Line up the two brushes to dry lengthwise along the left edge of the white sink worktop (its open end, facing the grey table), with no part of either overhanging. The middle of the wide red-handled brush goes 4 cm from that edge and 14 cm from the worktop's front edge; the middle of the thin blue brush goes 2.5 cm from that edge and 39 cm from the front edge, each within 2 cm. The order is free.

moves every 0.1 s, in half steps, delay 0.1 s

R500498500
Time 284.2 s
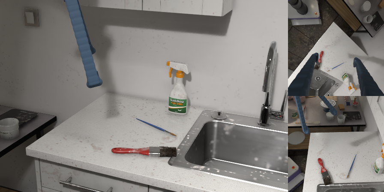C521 R458593565518595526478478595190e389430465

R516498506498508501500
R540500517495518504472
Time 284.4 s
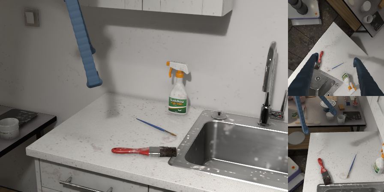C521 R459593565519595526481478596190e390430466

R560504528492528508500
R573506531492534508460
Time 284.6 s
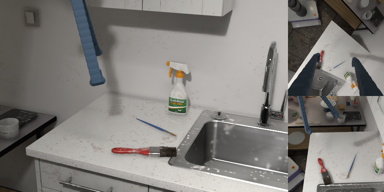C521 R466594569518596521491481598162e395433472

R577508531492536506460
R578512533493536505460
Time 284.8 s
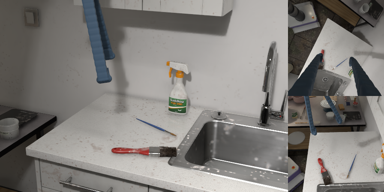C521 R474594572517597515505484599122e401438480

R579516535494536507460
R576518534494536507460
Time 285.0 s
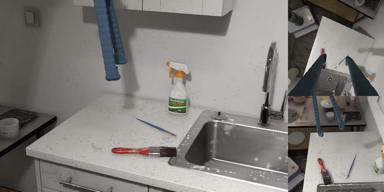C521 R482596576515598510519488597088e409445488

R576522534496536506464
R578526533499536507483
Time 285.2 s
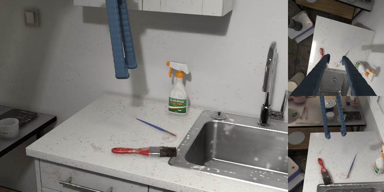C521 R491599580512599505533491594052e417452496

R578530533499536507500
R578532533499536507500
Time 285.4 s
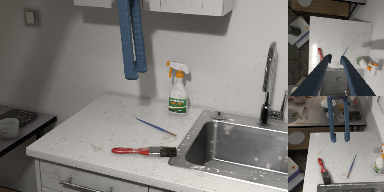C521 R499602584509600502546494588050e425462502

R574536535499534507500
R572538534501534508500
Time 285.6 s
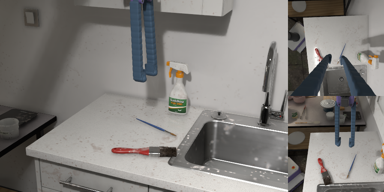C521 R507606588505600500558497582050e434473509

R565536528502530505500
R554530524502526505500
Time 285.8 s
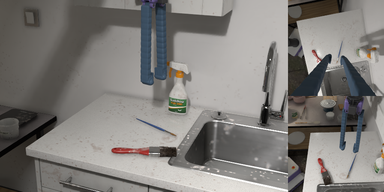C521 R515610591502600499567500574050e442484513

R539520518502518504500
hold
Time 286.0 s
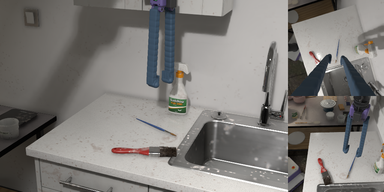C521 R519613593499600499573501569050e447493516

R504500500
hold
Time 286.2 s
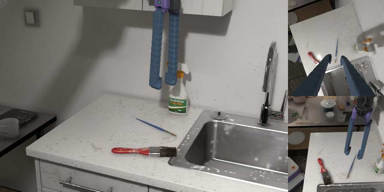C521 R520613593499600499573501568050e448493516

hold
hold
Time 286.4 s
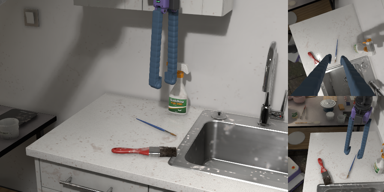C521 R520613593500600499573501568050e447492516

hold
R499494498
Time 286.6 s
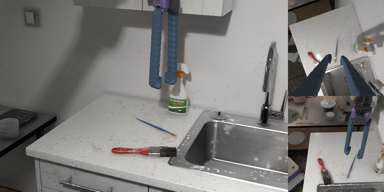C521 R520613593500600499573500568050e447492516

hold
hold
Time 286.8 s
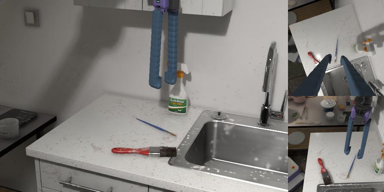C521 R520613593500600499573500568050e447492515

R500498500
hold
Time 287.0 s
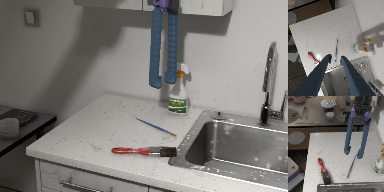C521 R520613593500600500573500568050e447492515

hold
R499504498
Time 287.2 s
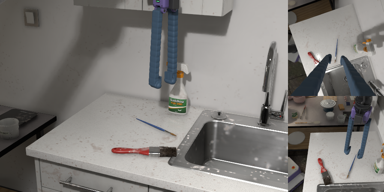C521 R519613593500600499573500568050e447492516

R499514498e499514498
R500526500e499530498
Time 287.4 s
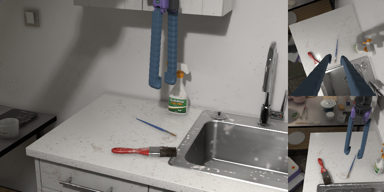C521 R519614593500600500573500568050e447493515

R500538500e500538500
R502542499e500536500
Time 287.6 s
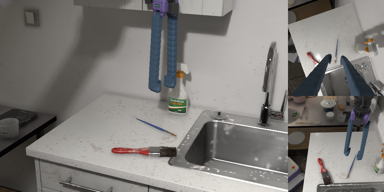C521 R519619593500600500573500568050e447497516

R501540497e500536500
R499532498e499534498
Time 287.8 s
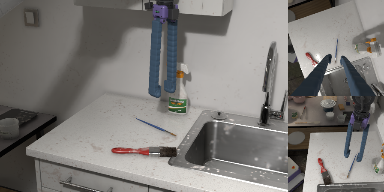C521 R520624593500600499573500568050e447501516

R500532500e499536498
R500532500e499536498
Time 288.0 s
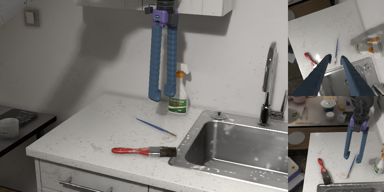C521 R519628593500600500573500568050e447505516

R502536499e499536498
R499534498e499536498
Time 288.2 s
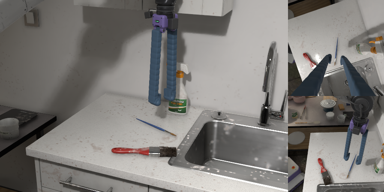C521 R519632593500600500573500568050e447509516

R499534498e499536498
R500534500e499536498
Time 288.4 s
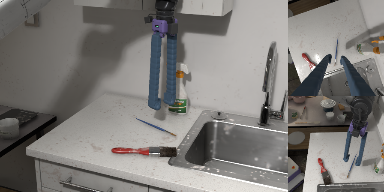C521 R519636593500600500573500568050e447513516

R500534500e500538500
R502532499e499536498
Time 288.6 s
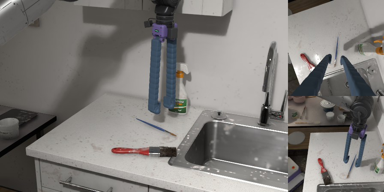C521 R519640593500600500573500568050e447517516

R501532497e499536498
R499532498e499536498
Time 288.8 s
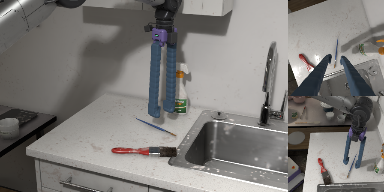C521 R520644593500600500573500568050e447521516

R500534500e499538498
R500534500e500538500
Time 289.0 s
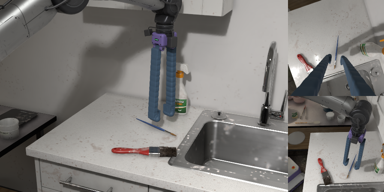C521 R519648593500600500573500568050e447525516

R499532498e499536498
R499526498e499536498
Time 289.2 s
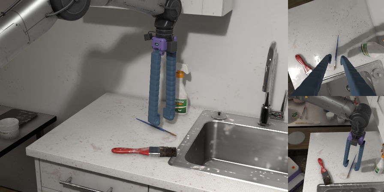C521 R519652593500600500573500568050e447529516

R500512500e499526498
hold
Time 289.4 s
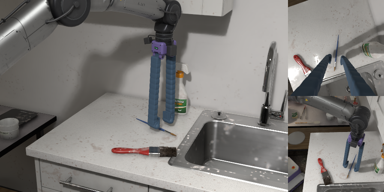C521 R519654593500600500573500568050e447532515

hold
hold
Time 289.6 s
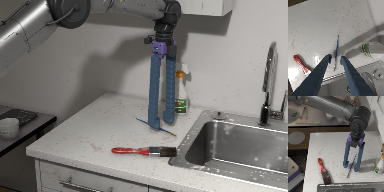C521 R519653593500600500573500568050e447532515

hold
hold
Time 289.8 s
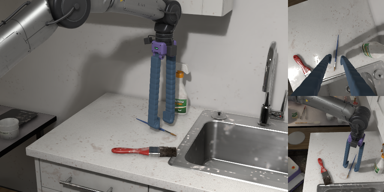C521 R519653593500600500573500568050e447532516

R500500500
R498504501
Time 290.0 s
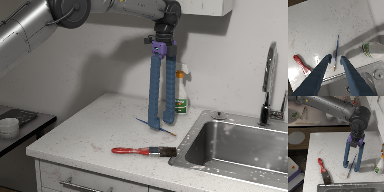C521 R519654593500600500573500568050e447533516

R495508502502500499500
R494508501
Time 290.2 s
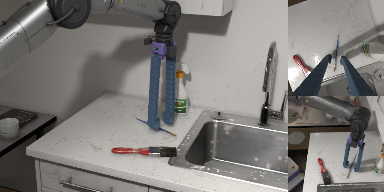C521 R519655594500600500573500568050e446532516

R497506499500500500468
R500508500
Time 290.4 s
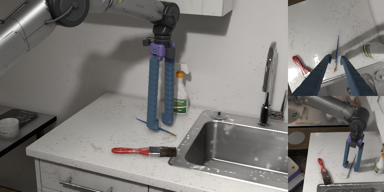C521 R518656594500600500573500568050e446532516

R500510500
R499508498
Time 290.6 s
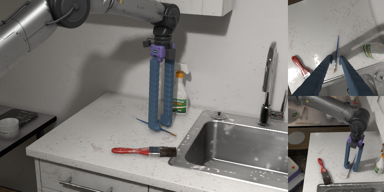C521 R518657594500600500573500568018e446532516

R502510499
R502510499
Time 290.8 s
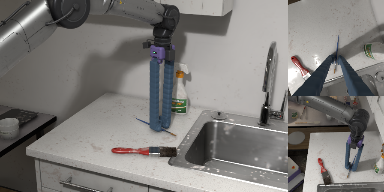C521 R518658594500600500573500568018e446533516

R500508500
R500498500
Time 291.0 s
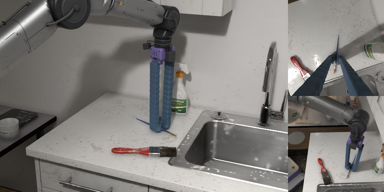C521 R518659594500600500573500568018e447533516

hold
hold
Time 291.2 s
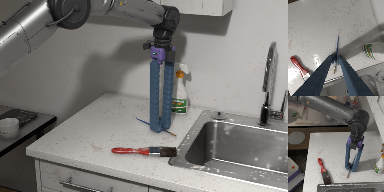C521 R518659594500600500573500568018e447533516

R499498498
hold
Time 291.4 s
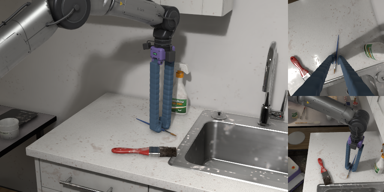C521 R518659594500600500573500568018e446533516

hold
R501502497
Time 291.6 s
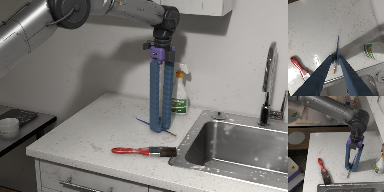C521 R518659594500600500573500568018e446533516

R501506497500500500490
hold
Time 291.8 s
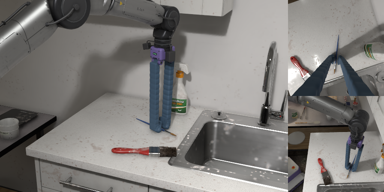C521 R518659594500600500573500568015e446533516

hold
R503506501501500502497
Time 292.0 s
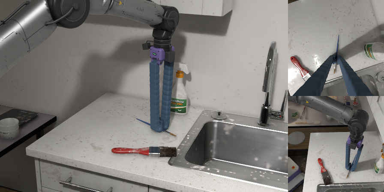C521 R518659594500600500573500568006e446533516

hold
hold
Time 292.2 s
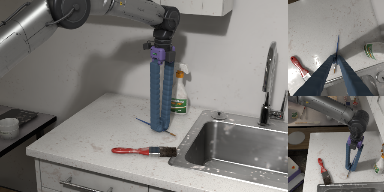C521 R518659594499600500573500568005e447533516

hold
R500498500
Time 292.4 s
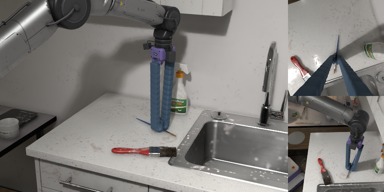C521 R518659594500600500573500568004e447533516

R500490500
R500478500
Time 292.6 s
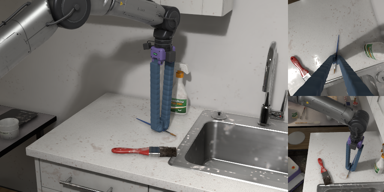C521 R518658594500600500573500568004e447533516

R502470499
R502480499
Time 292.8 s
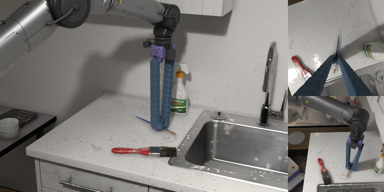C521 R518655594500600500573500568004e446532515

hold
hold
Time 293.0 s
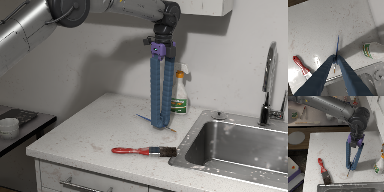C521 R518655594500600500573500568004e446532515

hold
R474492511500510500500
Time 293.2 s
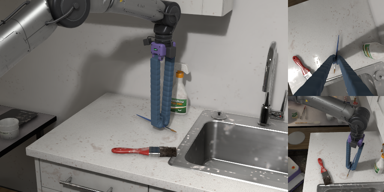C521 R518655594500600500573500568004e446532515

R448488525503520501500
R427486537503528501500
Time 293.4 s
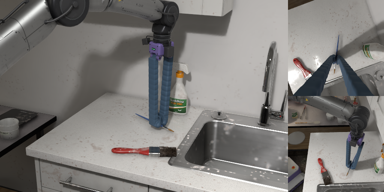C521 R513654597499600501578500563004e443529516

R419488540503532503500
R413492545503536503500
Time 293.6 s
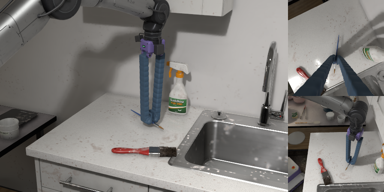C521 R504653601499600502585499553004e438525517

R412490543503536503500
R414492543503534503500
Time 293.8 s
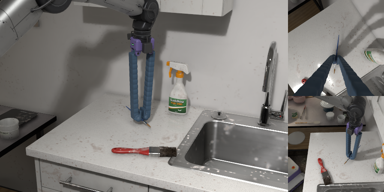C521 R494652606499600504591499541004e432521518

R414494543506534504500
R414494543506534504500
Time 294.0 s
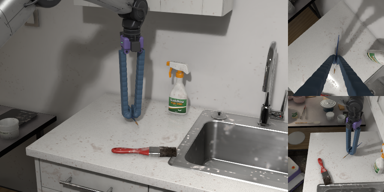C521 R485652611500600505596499528004e427518519

R416494542505534502500
R415496544503534503500
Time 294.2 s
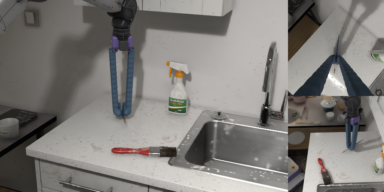C521 R475652615500600507599499515004e421515520

R415494544505534502500
R416498542505536502500
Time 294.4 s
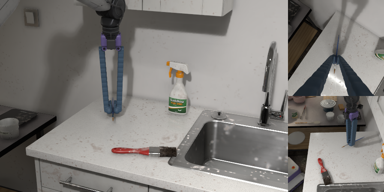C521 R466652620501600508600499502004e416513521

R414496543505534502500
R415500544505534502500
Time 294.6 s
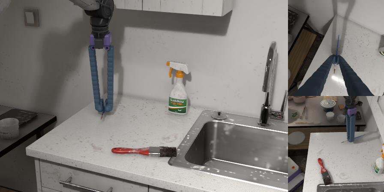C521 R457652625502599510599499489004e410511523

R417502541505534502500
R425506538505530502500
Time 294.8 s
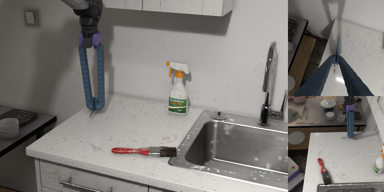C521 R447652630504599511597499476004e404510524

R438510532504524500500
R462518517503516501500
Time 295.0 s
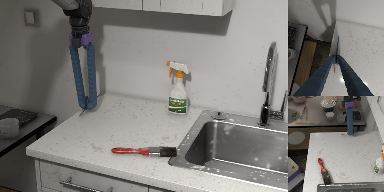C521 R440654634505599512594499467004e400510526

R483522505
R498520501
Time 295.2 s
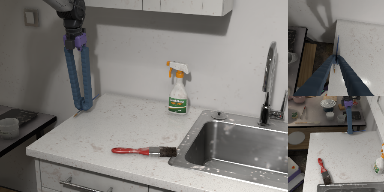C521 R438656634506599512593499464004e399511527

R500512500
R499504498503500501500
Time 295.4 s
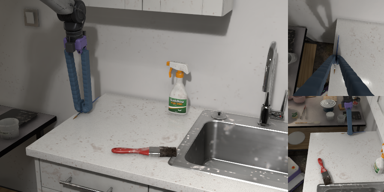C521 R438658635505599512593499464004e399512528

R501500497
hold
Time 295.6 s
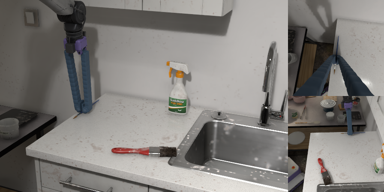C521 R438657635505599513593500464000e399511527

hold
R500498500
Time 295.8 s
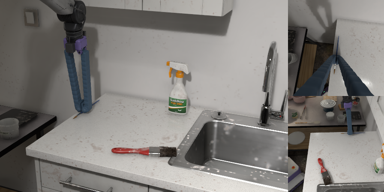C521 R438658634505599513593500464000e399511527

hold
hold
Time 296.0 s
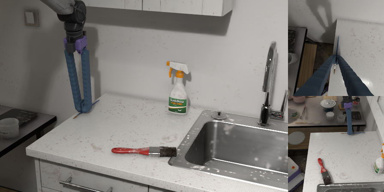C521 R438657635505599513593500464000e399511527

hold
hold
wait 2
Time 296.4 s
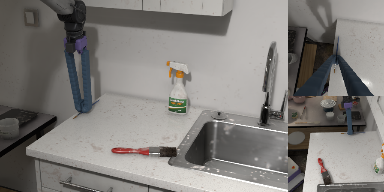C521 R438657635505599513593500464000e399511527

hold
R502498499500500500520
hold
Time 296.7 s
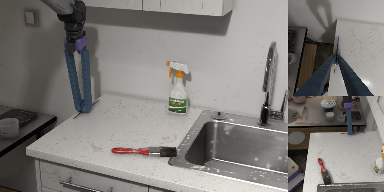C521 R438658635505599513593500464004e399511527

hold
R499496498
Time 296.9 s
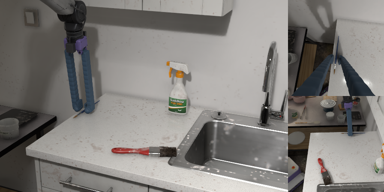C521 R438658635505599513593500464026e399511527

R499494498
R501478497
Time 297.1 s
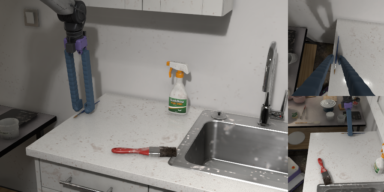C521 R438658635505599513593500464026e399511527

R506450493502502499506
R522440471504510498500
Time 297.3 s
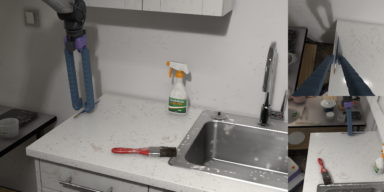C521 R439653634505599513593500463027e399509525

R546448445505522498521
R562462429507530497500
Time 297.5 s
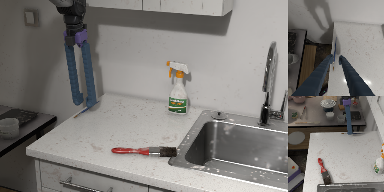C521 R443648629507599515590500456047e399503519

R569472419507532495518
R568482417505532496500
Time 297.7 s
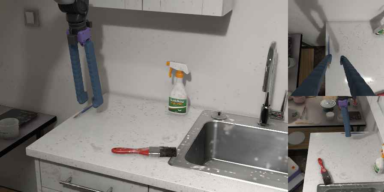C521 R451645620511598518584500446063e400497511

R569488419503532497517
R571492418500532496500
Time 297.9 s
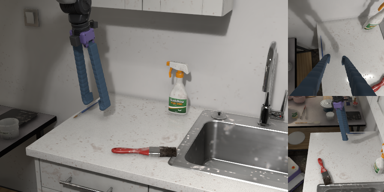C521 R458644612514597519577501436079e401493505

R568492417500532496507
R569496419500532496500
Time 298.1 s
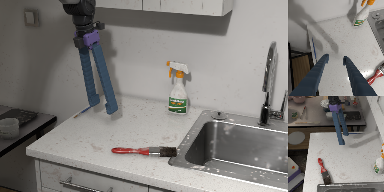C521 R466643603517597518569501427086e403490500

R571498418499532494500
R568500417499532494500
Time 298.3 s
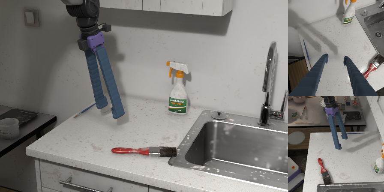C521 R474643594520596517559501420086e404488496

R568500417499534494500
R568502417499534494500
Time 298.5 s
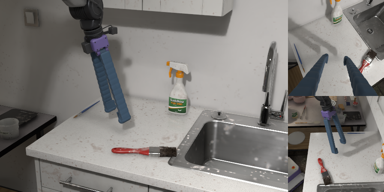C521 R481644584524596515549501413086e406486492

R568506422499532494500
R569506419498532495500
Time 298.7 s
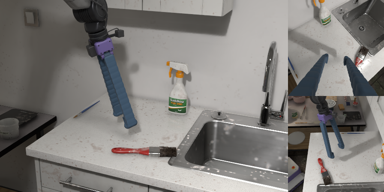C521 R489644576527595512538501407086e408485489

R569506419498532495500
R569510419498532495500
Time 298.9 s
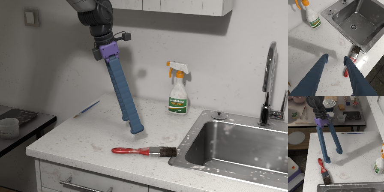C521 R496645567529595509526501404086e410485487

R567514418498532495500
R564518423498532495500
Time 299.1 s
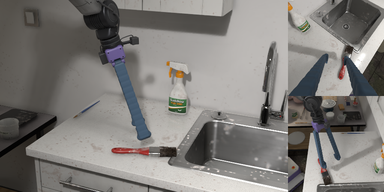C521 R504647558531595506515501401086e413485485

R559520430498528495500
R546522447498522495500
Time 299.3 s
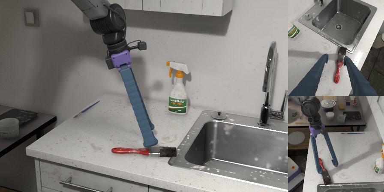C521 R510650551533595502504501400086e417486484

R528522466498514495500
R512516484
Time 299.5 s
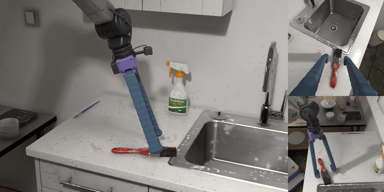C521 R514652547534594500498501400086e419488485

R504506494
R501498497499502498500
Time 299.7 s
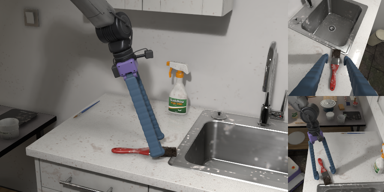C521 R514653546535594499498500400086e419488485

hold
hold
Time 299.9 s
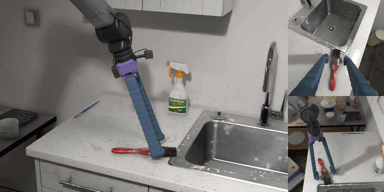C521 R514653546535594499497500400086e419488485

hold
R499500503
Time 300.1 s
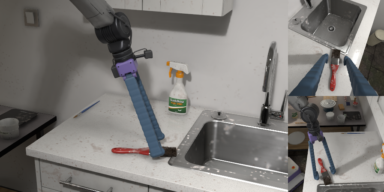C521 R514653546535594499497500400086e419488485

R496502506500498500494
R496504506
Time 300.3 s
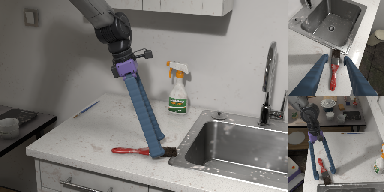C521 R514654547535594499497500400084e419488486

R497506503500498500500
R501508502
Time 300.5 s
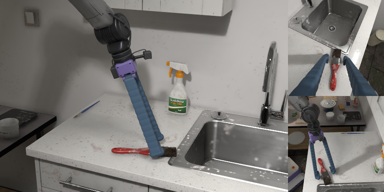C521 R514654547535594499498500400080e419489486

R500508500
R500508500
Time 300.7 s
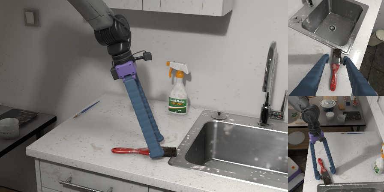C521 R514656547535594499498500400080e419489487

R500510500
R502510499
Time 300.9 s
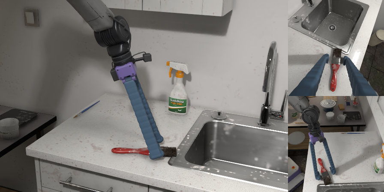C521 R514657547535594499498500400080e420490487

R501508497
R499508498
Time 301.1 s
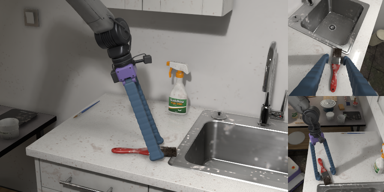C521 R514658547535594499498500400080e420490487

R499510498500500500460
R500498500500500500490
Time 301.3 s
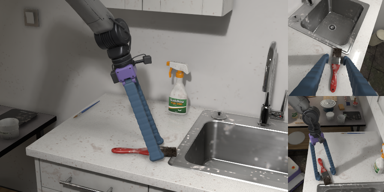C521 R514658547535594499498500400080e420490488

R500498500500500500490
R501498497500500500490
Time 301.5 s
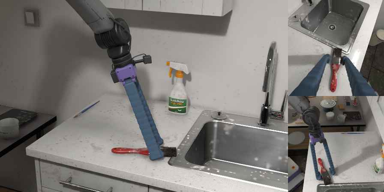C521 R514658547535594499498500400070e420490488

R501498497500500500490
R501500497500500500490
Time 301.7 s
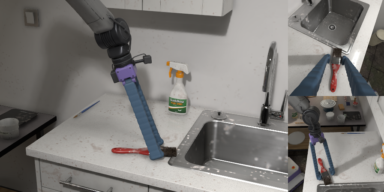C521 R514658547535594499498500400060e420490487

R500500500500500500490
R500500500500500500474
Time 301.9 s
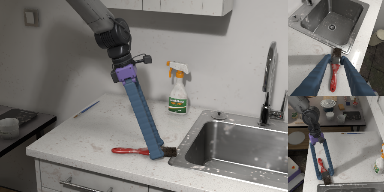C521 R514658547535594499498500400051e420490487

hold
R500494500
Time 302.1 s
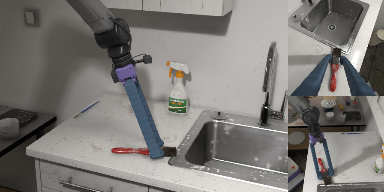C521 R514658547535594499498500400050e420490487

R500486500
R500476500
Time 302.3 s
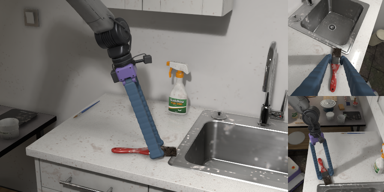C521 R514657547535594499498500400050e420489487

R500468500
R500472500
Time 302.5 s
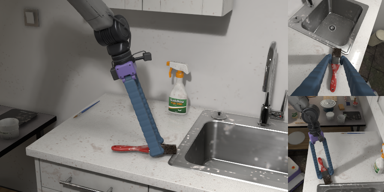C521 R514654547535594499498500400050e419488486

R500484500
hold
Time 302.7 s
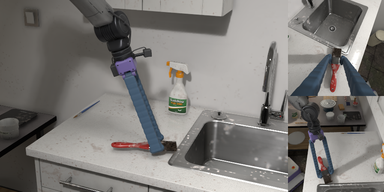C521 R514652547535594499498500400050e418488485

hold
hold
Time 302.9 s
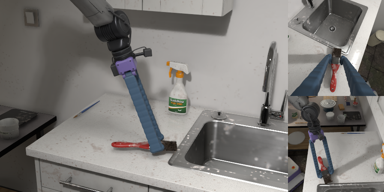C521 R514652547535594499498500400050e418488485

R473488514500490500500
R443482530500478500500
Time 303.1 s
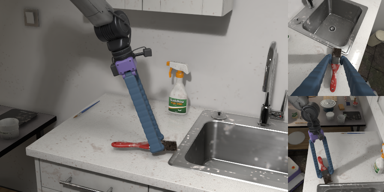C521 R512652548535594500501500400050e417487485

R420480537500468500500
R413488545501464502500
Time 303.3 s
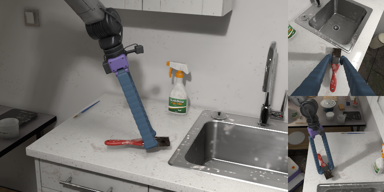C521 R503649553536593504513499401050e411484484

R408492545502464504500
R407492546502464504500
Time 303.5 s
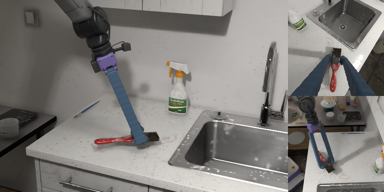C521 R493649558536593509526499404050e406481482

R407494546502462504500
R407496548500462504500
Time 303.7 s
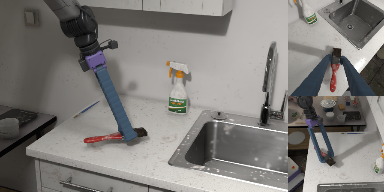C521 R483648563534593514539499408050e401479481

R406498548500462504500
R406500548500462504500
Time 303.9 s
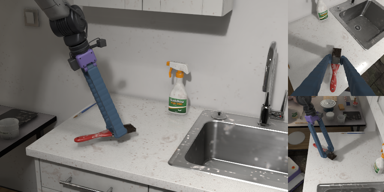C521 R473648568532593518552498415050e397478481

R407500548502462504500
R405500547502462504500
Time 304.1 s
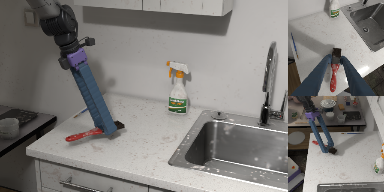C521 R462648573529593522563498423050e393477481

R406500548502462504500
R406504548502462505500
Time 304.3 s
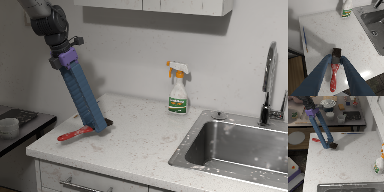C521 R452649578526593526574498432050e390476481

R407506548501462506500
R408508545500462504500
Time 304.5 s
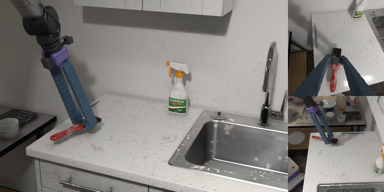C521 R442649583521593529582499443050e388476482

R414514543502466504500
R427520537502470504500
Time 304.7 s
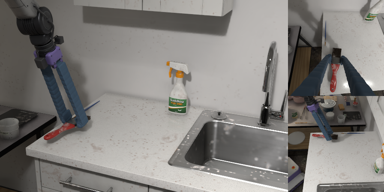C521 R432651588518593531589498454050e385477484

R451524524502480504500
R477526512502490504500
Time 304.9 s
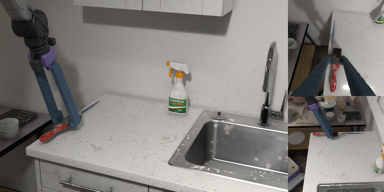C521 R426654591515593532592499462050e385478486

R493522503
R498516501
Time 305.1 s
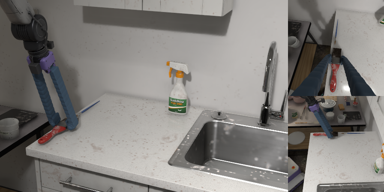C521 R426657592513593533593500463050e386479488

hold
hold
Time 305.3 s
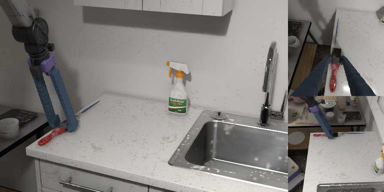C521 R425658592513593533593500463050e386479489

hold
R500500500500500500524
hold
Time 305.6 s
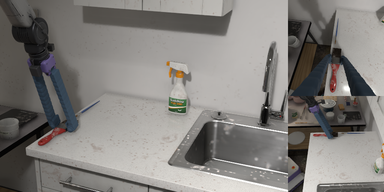C521 R425658592513593533593500463050e386479489

hold
hold
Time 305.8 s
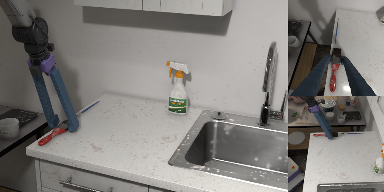C521 R425658592513594533593500463074e386479489

R501482497
R500454496
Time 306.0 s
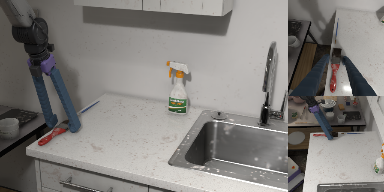C521 R425658592513594533593500463074e386479488

R495426489501500502510
R491414480
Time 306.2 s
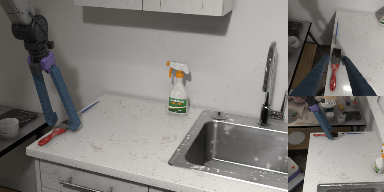C521 R425652591513593533593500463074e384476483

R490410472500500500515
R487410466
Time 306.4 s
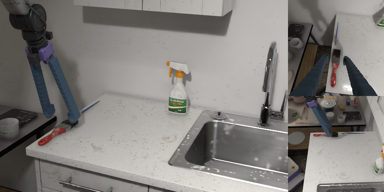C521 R424642589513593533593500463088e381472475

R486422464
R489442470
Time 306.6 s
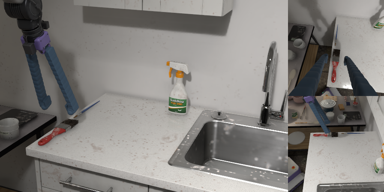C521 R423633585513593534593500463090e378469467

R493464479
R498484490
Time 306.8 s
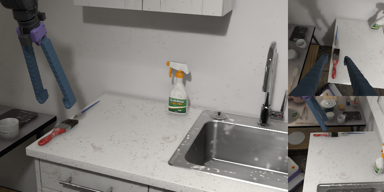C521 R421627582513593534593500463090e376468462

hold
hold
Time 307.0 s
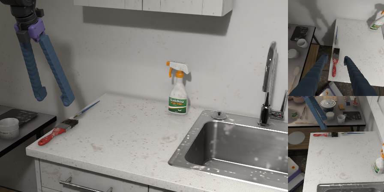C521 R421627581513593534593500463090e376468462

hold
hold
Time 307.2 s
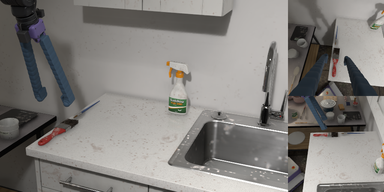C521 R421627581513593533593500463090e376468462

hold
hold
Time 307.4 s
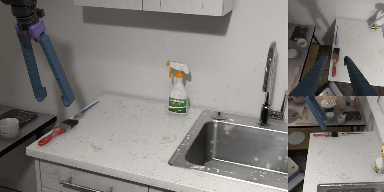C521 R421627581513593533593500463090e376468463

hold
hold
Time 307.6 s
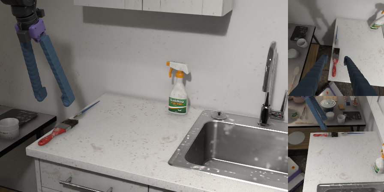C521 R421627581513593533593500463090e376468463

hold
hold
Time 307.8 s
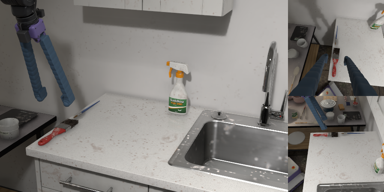C521 R421627581513593533593500463090e376468463

hold
hold
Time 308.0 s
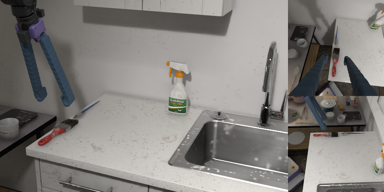C521 R421627581513593533593500463090e376468463

done
